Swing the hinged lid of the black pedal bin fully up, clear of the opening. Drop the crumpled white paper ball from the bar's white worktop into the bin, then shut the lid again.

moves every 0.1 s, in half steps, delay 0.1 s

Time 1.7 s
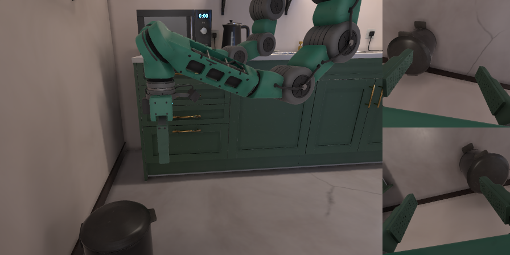C519 R464550478500600500510500401104e545509521 L482559384500600500510500400104e567522414

hold
B500503496
B499510485
B498520471
B497530457
B497539445
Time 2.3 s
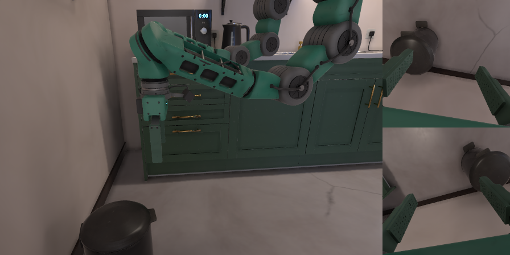C519 R465550480500600500504500400104e547509519 L477560385500600500504500400104e565523411

B498545436
B498548431
B498551427
B498550427
B498547432
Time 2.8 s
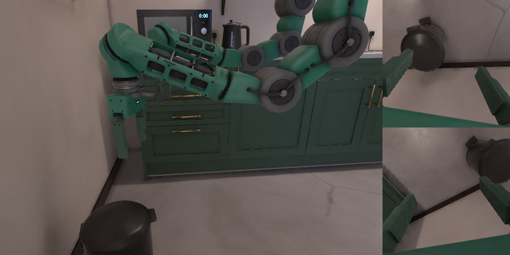C519 R470550486500600500479500402104e559509504 L458560391500600500478500402104e551522395

B497542439
B497536447
B498528460
B499518474
B500508488
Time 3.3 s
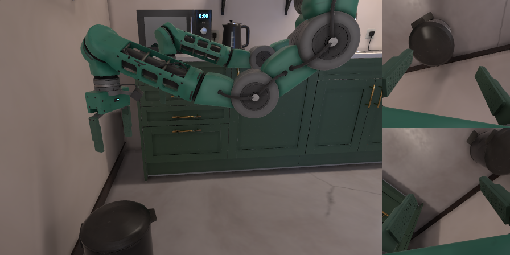C519 R475550490500600500460500408104e567509489 L444559399500600500460500409104e535522384

hold
hold
hold
hold
hold
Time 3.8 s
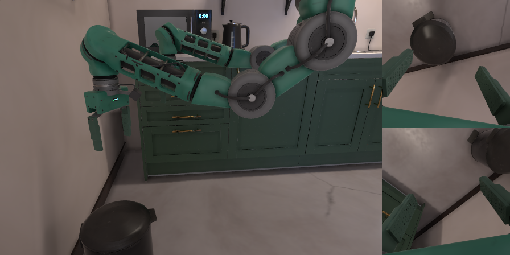C519 R475550491500600500459500409104e567509487 L444560400500600500459500409104e533522384

hold
hold
R513492526500504502476 L500500500500520500460
R527484552500508502500 L500500500500540500460
R544476578501512504500 L500500502500552500460
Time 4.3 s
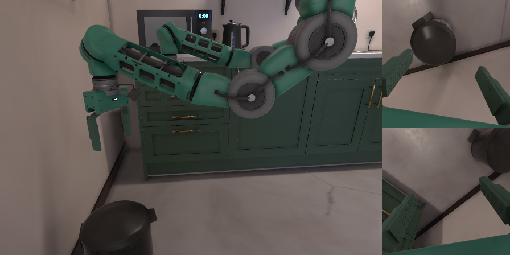C519 R477549493499600500457500410104e568509488 L443559400500600500451500413104e533522384

R554472590501514504500 L502502502500552500500
R561468595503516504500 L502500500500552500460
R563468592503518504500 L500500498500552500460
R567466592503518506500 L498498500500552500460
R571464591503518506500 L500500500500552500460
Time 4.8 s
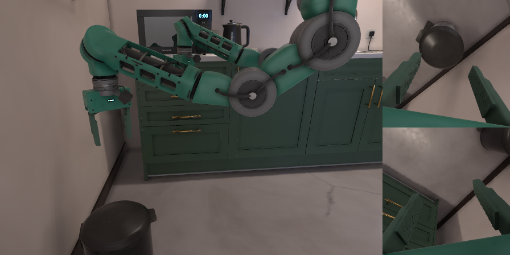C519 R491542515495600501446499416080e579511493 L444560400500600500418500443073e534521384

R574464588505518503500 L502500500500552500464
R574464586505520503500e546486508 L502502500500552500500e502500500
R574462584505520503500e545480504 L498498500500552500500e500504500
R576460584505520503500 L498500500500552500500
R576460584505520503500 L500500500500552500500
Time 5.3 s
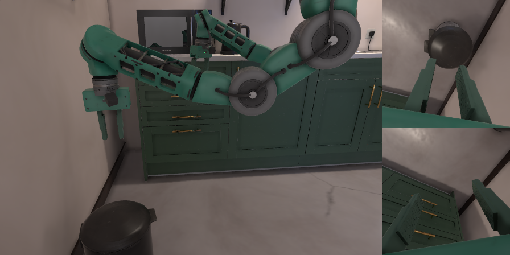C519 R509532536491599506433498426080e591510495 L444559400500600500401500484032e534521384

R576460584505520505500 L500500500500552500500
R576456584505522505500 L500500500500554500500
R574456584505522503500 L500500500500552500500
R570456587507522503500 L500500500500552502500
R570456587507520503500 L498500500500552502500
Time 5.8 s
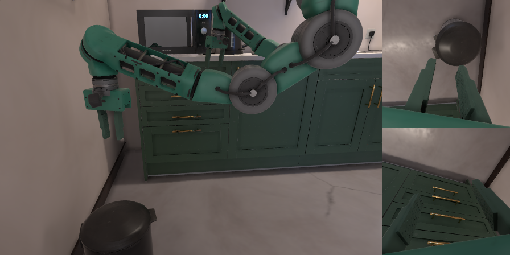C519 R528522557488599511421498439080e598507497 L444559400500600500404500528032e534520384

R569456589507520503500 L500500500500552500500
R567456590507522503500 L500500500498552500500
R565456592507522503500 L500500500498552500500
R565458592509520503500 L500500500500552500500
R567458594509520503500 L500498500500552500500
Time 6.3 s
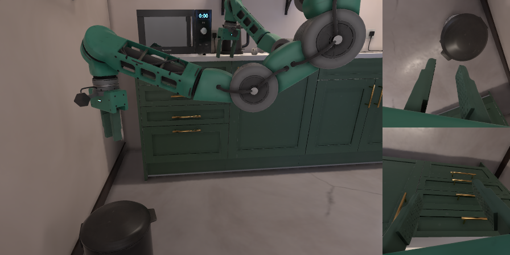C519 R545511579488598518411498454080e598502503 L444560400500600500426500567032e534519384

R567460594506520501500 L500500500500550500500
R567460594506518501500 L500500500500532500500
R569460593506518501500
R571462591508518501500 L500500500500502500500
R573464589508518501500
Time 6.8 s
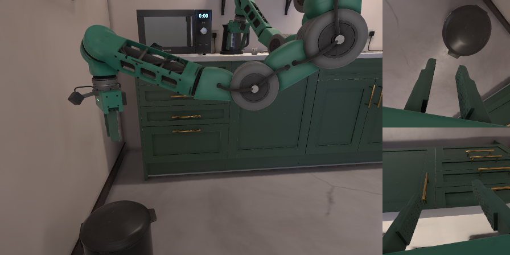C519 R562501602490596525405498468080e598497516 L444559400500600500448500585032e534518383

R574464588506516501500
R578464586506516501500
R582464585506516501500
R583466581506516499500
R587466578506516499500
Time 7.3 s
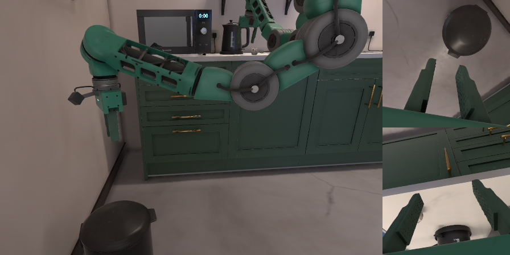C519 R581492624493595531402499482080e601492530 L444559400500600500448500585032e534518383

R586468574508514499500
R582472565506512499500
R570476553506510499500
R544484531504508499500
R519494513
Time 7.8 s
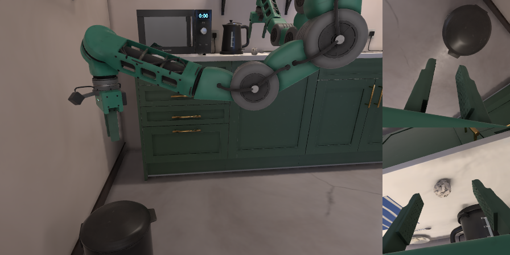C519 R601485639498594535400500493080e607485543 L444560400500600500448500585032e534518383

hold
hold
hold
R500520522
R502542544
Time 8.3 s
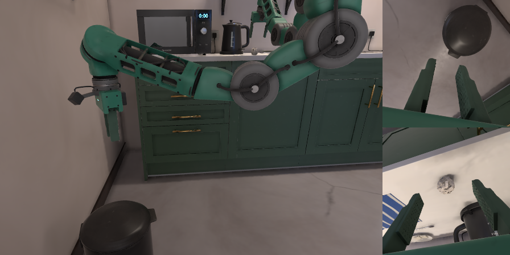C519 R602485640498593536400500494080e608484544 L444559400500600500448500585032e534518383

R503562562
R504566566
R503572560
R503574550502500502486
R500564536
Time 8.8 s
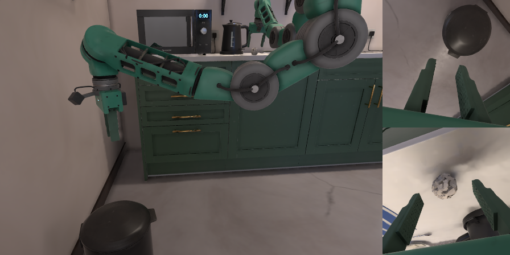C519 R602500655498594535400500494080e608487550 L444559400500600500448500585032e534518383

R500550524
R500528512
hold
R500500502500500500500
R500500500500500500460
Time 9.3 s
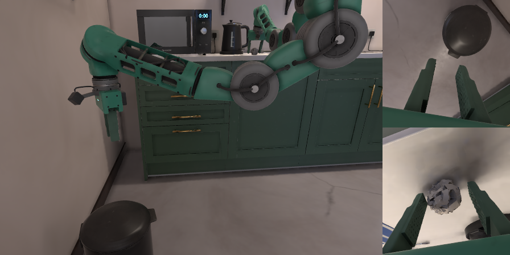C519 R603509659498593536400500494066e609490551 L444559400500600500448500585032e534518383

hold
hold
hold
hold
hold
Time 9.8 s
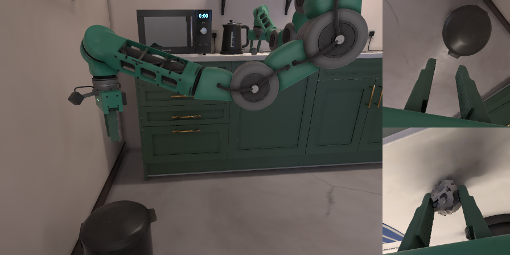C519 R602509659498593536400500494033e609490551 L444559400500600500448500585032e534518383

hold
hold
R500492500
R500458498
R501416494
R502390487
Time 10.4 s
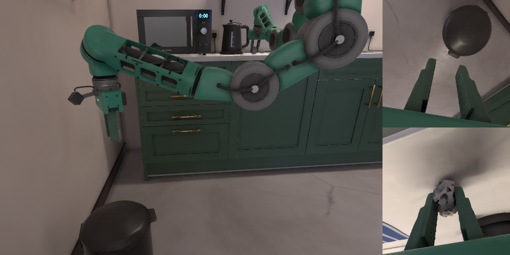C519 R602507659497593536400500494027e609489551 L444559400500600500448500585032e534518383

R501394484
R502432486
hold
hold
hold
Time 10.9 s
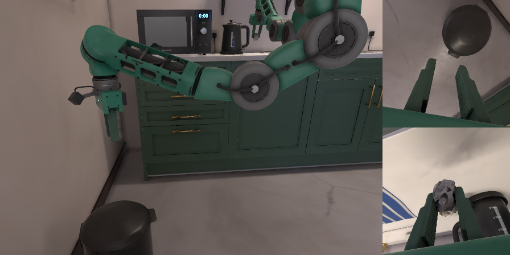C519 R603487656497593536400500494027e608479554 L444560400500600500448500585032e534518383

hold
hold
R470508479502492498500 L517512505494508499500
R439518454501484496500 L535526512487518498500
R417528433503480493500e467550451 L551540515483526497500
R414530426505478493500e468552443 L555542515481530497500
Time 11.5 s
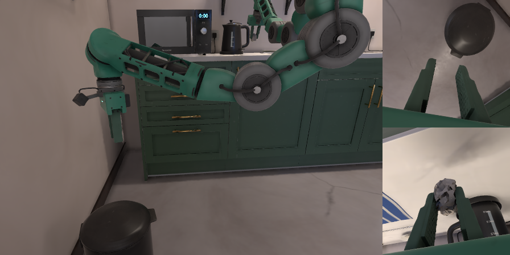C519 R597489652497593537401501489027e606483551 L447562401500600496452504588032e537519384

R411532422505476493500e469554438 L557546514478532500500
R412534418505474493500e473554438 L555546513478532500500
R416532415505474493500e474552433 L553544511478532500500
R420532413505474495500e482546432 L546540508478534500500
R423532410505474495500 L540538507478534502500
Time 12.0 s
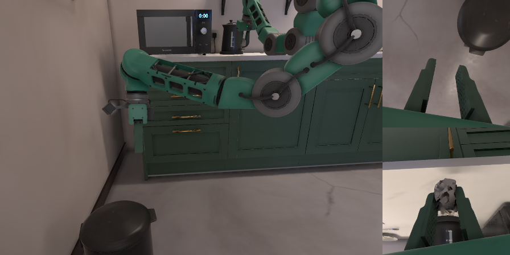C519 R576496633495591540405508469027e599497535 L460573405498598478477521595032e549522384

R425534408505472495500 L538538510478534502500
R427534407505470493500 L532536511478534504500
R428536405507470493500 L526534510476534504500
R430536405507470495500 L521534513476532504500
R432538402507470495500 L515530516479532506500
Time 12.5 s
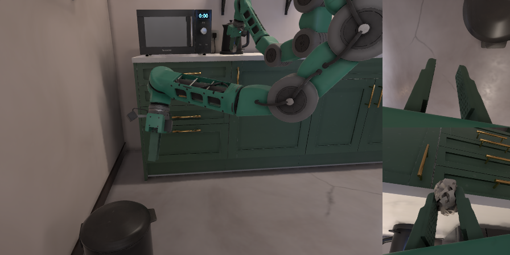C519 R558504611490589544416515448027e596508518 L469582407486591462504539592032e558525381

R434540402507468495500 L511530518479534506500
R436538404510466496500 L506528521479534508500
R436540404510464496500 L503526526479534508500
R434540402510464496500e533528433 L500524533479534510500
R434542404511464496500e540520438 L495522540479534510500
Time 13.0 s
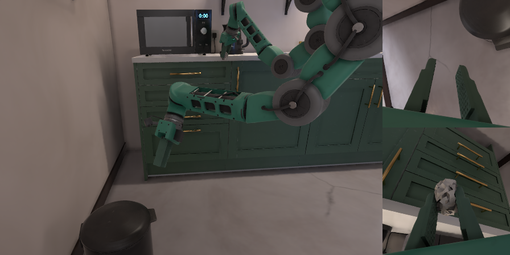C519 R541514587481586547434524429027e600518500 L471589412469582451526556578032e561526380

R432544404512462498500e539522446 L494520544481534509500e499506504
R431544407512460498500 L493520550481534509500
R427542407512460498500 L491518554482534511500
R425540410512460500500 L490518561482534513500
R423542408512462500500 L491516567482534513500
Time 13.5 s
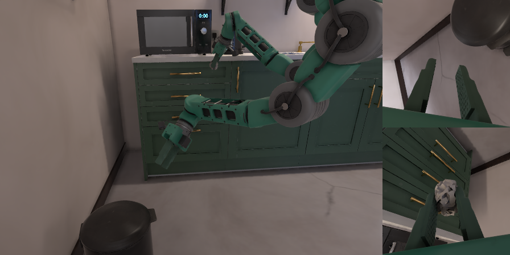C519 R524524563468582547460534415027e609524488 L470594423448569450540571558032e560528382

R423540410513462502500 L494516572482532513500
R421540410511462502500 L497514578482534513500
R419538411511462502500 L500512583484534515500
R419538409511464502500 L503512589484534515500
R422536406511464504500 L506512590484532515500
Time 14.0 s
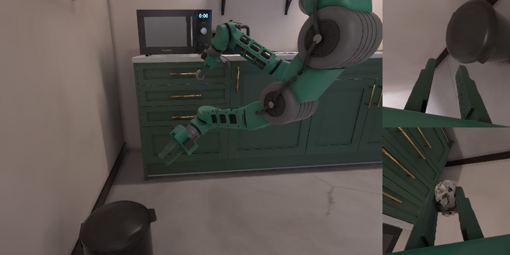C519 R505534541453577543489543410027e614527485 L469598441427554459544584533032e557529389

R424534404511464504500 L510512590486532515500
R428532401511466504500 L514508577490528512500
R429532399509468505500 L513508563492522510500
R433532398507468505500 L508504535495512507500
R438528401507470505500e486498500
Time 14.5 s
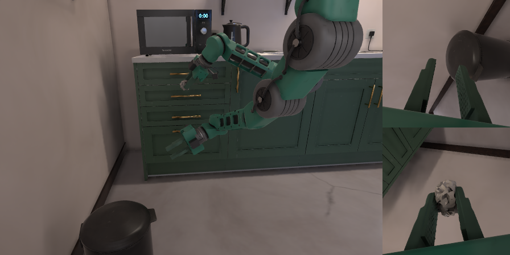C519 R487542517440572535513552415027e613529486 L472600461413541473539591513032e555529400

R450524413507474505500 L500500502500502500500
R463518429505480505500
R481512459502488502500
R491504485
hold
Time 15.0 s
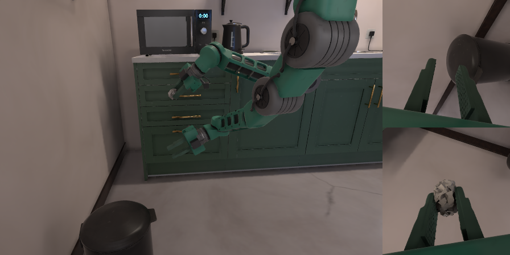C519 R476548498432569526527557422027e610529485 L472600462412540474538592511032e555528401

hold
hold
R500502500 L500504498
R500512500e502514500 L500512500e500516500
R500528500e502528500 L500526500e500530500
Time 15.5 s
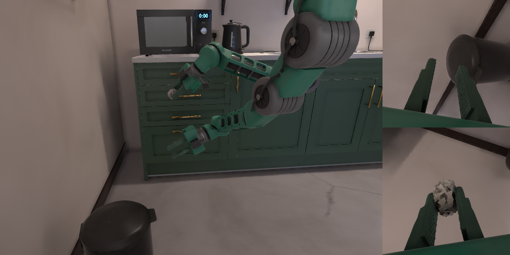C519 R475548498432569526528556422027e610529485 L472600463412540474538592511032e555528401

R500542500e502542500 L500542500e500542500
R500552500e502546500 L500554500e499546504
R500556500e504550499 L500556500e497548507
R500556502e504550499 L500554502e499548504
R500548500e502548500 L500548500e500548500
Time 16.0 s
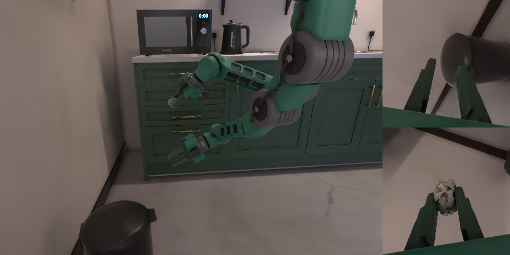C519 R475559498432569526528556422027e610538485 L472611463412540474538592511032e555537402

R500546500e502548500 L500546500e500548498
R500546500e502548500 L500546498e500548500
R500548500e502548500 L500548500e500548500
R500548500e502548500 L500550500e500550500
R500548500e500548500 L500548500e500550500
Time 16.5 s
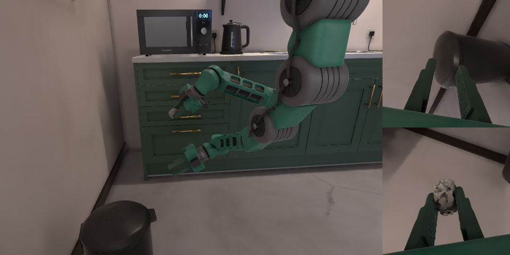C519 R475571498432569526528556422027e610550486 L472623463412540474538592511032e555549402

R500546500e500548500 L500546500e500548498
R500542500e500548500 L500542500e502548498
R500532500e498546500 L500532500e503546493
R500518500e498530500 L500518500e503530493
hold
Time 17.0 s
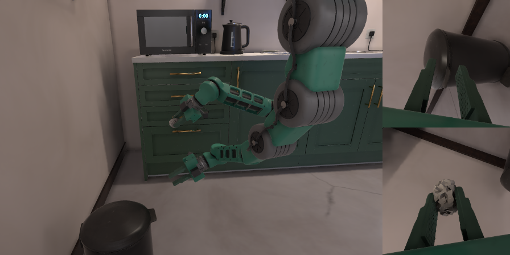C519 R475581498432569526528556422027e610562485 L472634463412540474538592511032e555561402

hold
hold
hold
hold
L497514470500498500500
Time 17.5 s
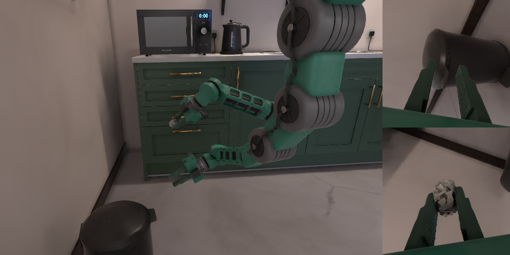C519 R475582498432569526528556422027e610563485 L472634463412540474538592511032e555562401

L492526441500496498500
L487540413500496498500
L483542403502496498500
L481546402502496498500
L472544410502496498500
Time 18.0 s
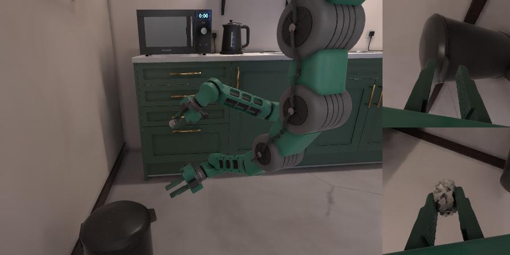C519 R475582498432569525528556422027e610563485 L470641448413541472539591512032e557565392

L457544428
L444540447500498500484
L446532469
L456522481
L476512492
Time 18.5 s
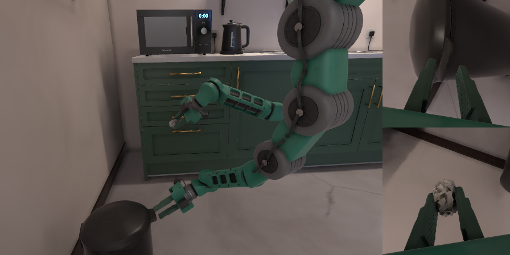C519 R475582498432569526528556422027e610563485 L459651431414542470540591514032e556566389

hold
hold
hold
hold
hold
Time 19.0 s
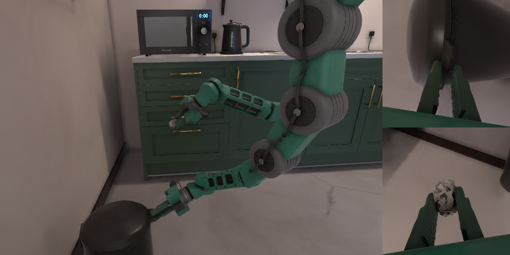C519 R475582498432569526528556422027e610563485 L456653430414542470540591514016e554566390

hold
hold
L498478498501502494500
L494454499502502487500
L487428496505500483500
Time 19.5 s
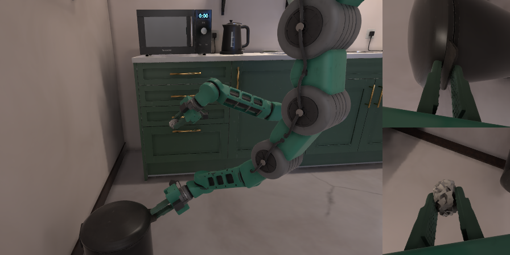C519 R475582498432569526528556422027e610563485 L456650431415544471542590514016e555566389

L483412495507500481500
L472400493508500478500
L466398490508500478500
L457400487508500478500
R495502497 L451402484506500479500
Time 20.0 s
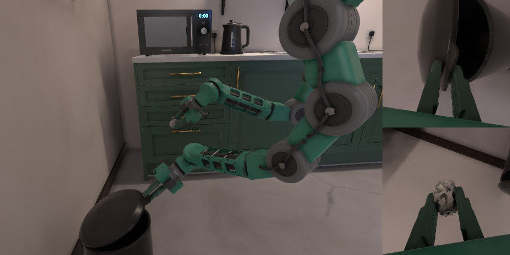C519 R475582498432569525528556422027e610563485 L451628429425560475557580519016e561563380

R486510476500496502500 L442408482506500479500
R471520450500492502500 L436414481508498478500
R459528426500490500500 L429420476508498476500
R450534411500486500500 L422426475508500476500
R446536404500484500500 L416434472508500476500
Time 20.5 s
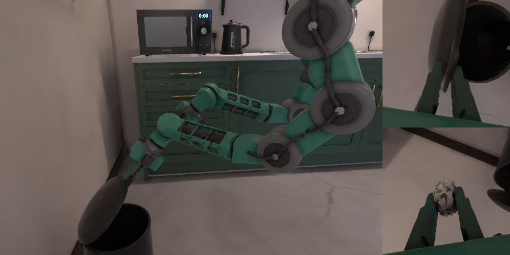C519 R470586487430568522531557424027e606564485 L436607424438575479572566524016e555558384

R446540402500484500500 L416442470508500478500
R448540400500484500500 L411450469508500478500
R448540400500484500500 L409458467508500476500
R445540398500484500500 L403466466508500476500
R445540398498484500500 L401472467508500476500
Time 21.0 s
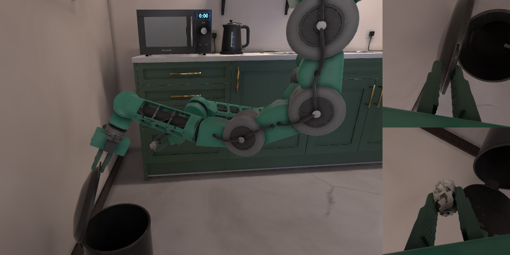C519 R457596463428568513541557429027e594563481 L415595417454588484583548528016e534549391

R446538400498484500500 L405484468506500479500
R448538403500484500500 L412494471507500481500
R450544403500484500500 L427500476505500485500
R453550405500484500500 L444504481506500487500
R456556414498486500500 L470504491
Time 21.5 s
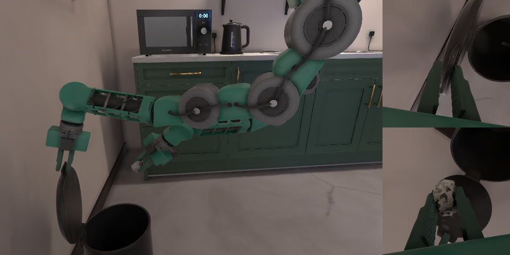C519 R443606439427568504550557435027e579559473 L393591410470595489590532530016e506532393

R465562427498486500500
R479562451500488500500 L502502502
R491558473500490500500
R496536490
hold
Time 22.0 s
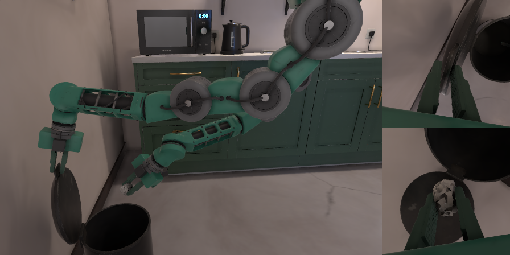C519 R436620425427568497556557440027e566551465 L391592409472595490591530530016e501527393

hold
hold
hold
R500500500500500500537
hold
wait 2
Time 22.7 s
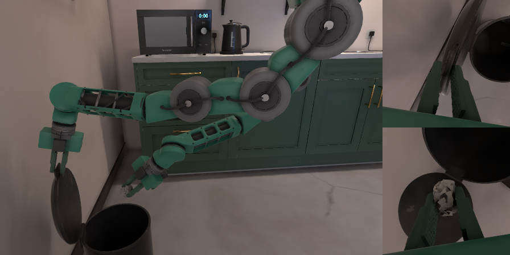C519 R436621425427568496556557440028e565551465 L391592409472595490590530530016e501527393

hold
hold
hold
hold
hold
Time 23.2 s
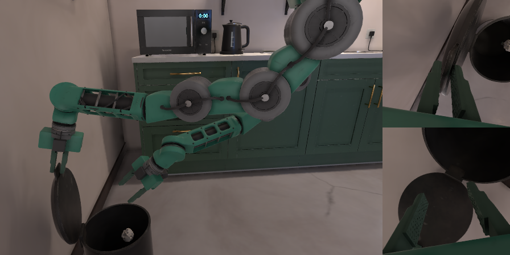C519 R436621425427568496556557440064e565551465 L391592409472595490590530530016e501527393

hold
hold
hold
hold
hold
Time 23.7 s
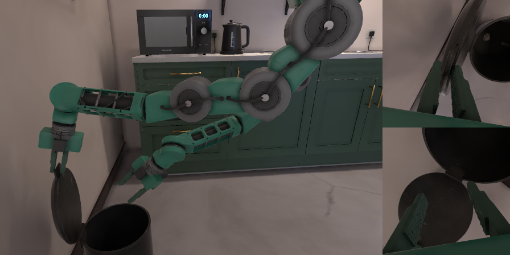C519 R436621425427568496556557440064e565551465 L391592409472595490590530530016e501527393

hold
hold
R504470513500504500500
R513440530500508500500
R526426554500512500500
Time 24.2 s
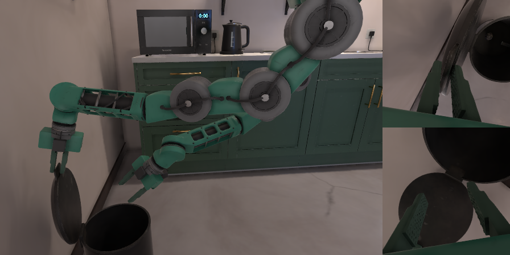C519 R437620426427568497556557440064e566552465 L391592409472595490590530530016e501527393

R538438575500514500500 L502500502
R544446588500516500500 L522500508497500505500
R547454595500516500500 L548498516496500511500
R551460595500514500500 L573502524495500517500
R555466596502514500500 L590508529493498519500
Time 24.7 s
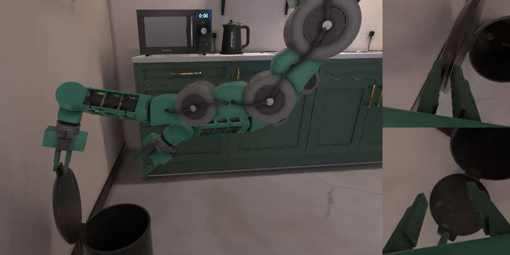C519 R445604443427568505548557433064e580559474 L394591410468594489589533530016e506532393

R553464594502516500500 L599516531492498522500
R550464597500516498500 L599522533492500522500
R548462597500516500500 L597530534492500524500
R548462597500516500500 L593538532492500524500
R550464597500516500500 L591548531492500524500
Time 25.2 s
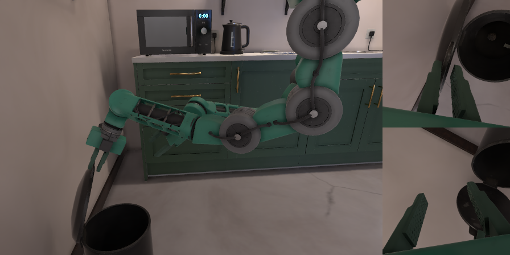C519 R458595467428568513540556428064e595563481 L417595418452586484582551528016e534549391

R550464597500514500500 L588558529492500522500
R549464593502514500500 L582566528492500522500
R546464589502514500500 L576572527492500524500
R540468576500512500500 L569578522490500524500
R531476562500510498500 L563582521492500524500
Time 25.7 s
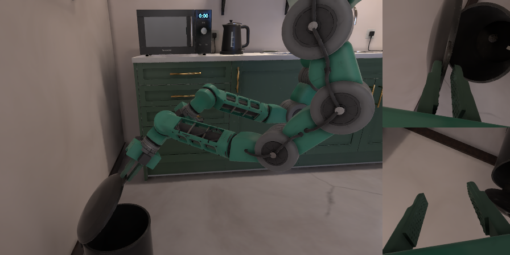C519 R471585490430568522531557424064e606564485 L438609425436574478570568524016e556558384

R519486537 L554590519492500524500
L546594516492500524500
L537598514492500524500
L530600511492500524500
L522596508494502521500
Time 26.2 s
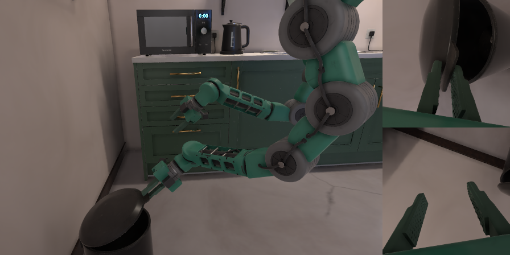C519 R475582498432569525528556422064e609564485 L452631429423558473555582518016e561563381

L515588505493500519500
L507570503495500515500
L502552502498500511512
L502528502499500506500
L509508503
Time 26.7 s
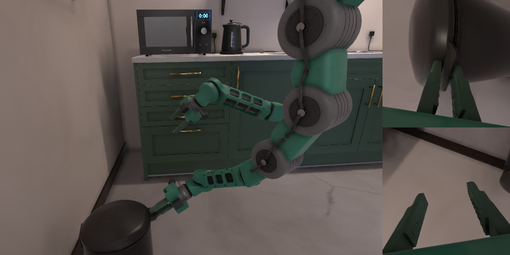C519 R475582498432569525528556422064e609564485 L455651431415543470541590514016e555566390

L524492508
L541480511500500500539
L558466518
L567454523
L567440523
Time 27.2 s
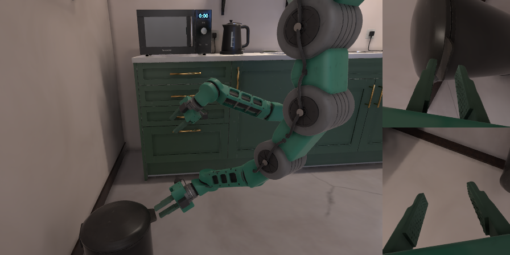C519 R475582498432569525528556422064e609564485 L462649433414542470540591513034e558566387

L561434522
L550438518
L539448515500500500500
L524468508
hold
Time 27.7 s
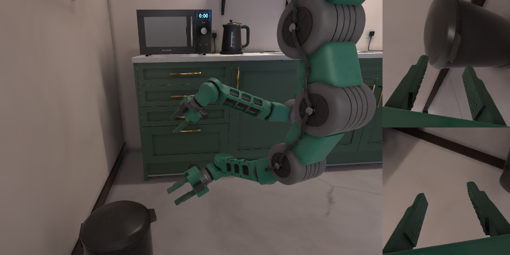C519 R475582498432569525528556422064e609564485 L477635438414542471540591513055e563564378

hold
hold
hold
hold
hold
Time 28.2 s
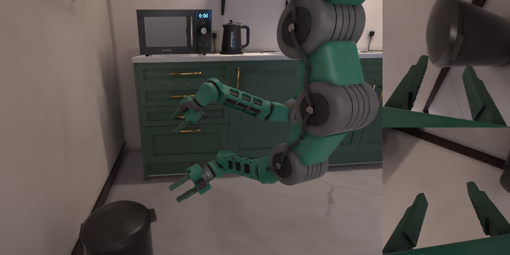C519 R475582498432569525528556422064e609564485 L478633438414542471540591513055e564564378

hold
hold
hold
hold
hold
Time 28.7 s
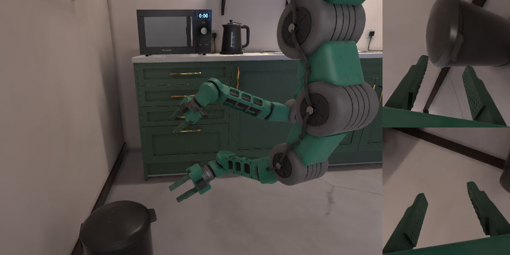C519 R475582498432569525528556422064e609564485 L478633438414542471540591513055e564564378

done
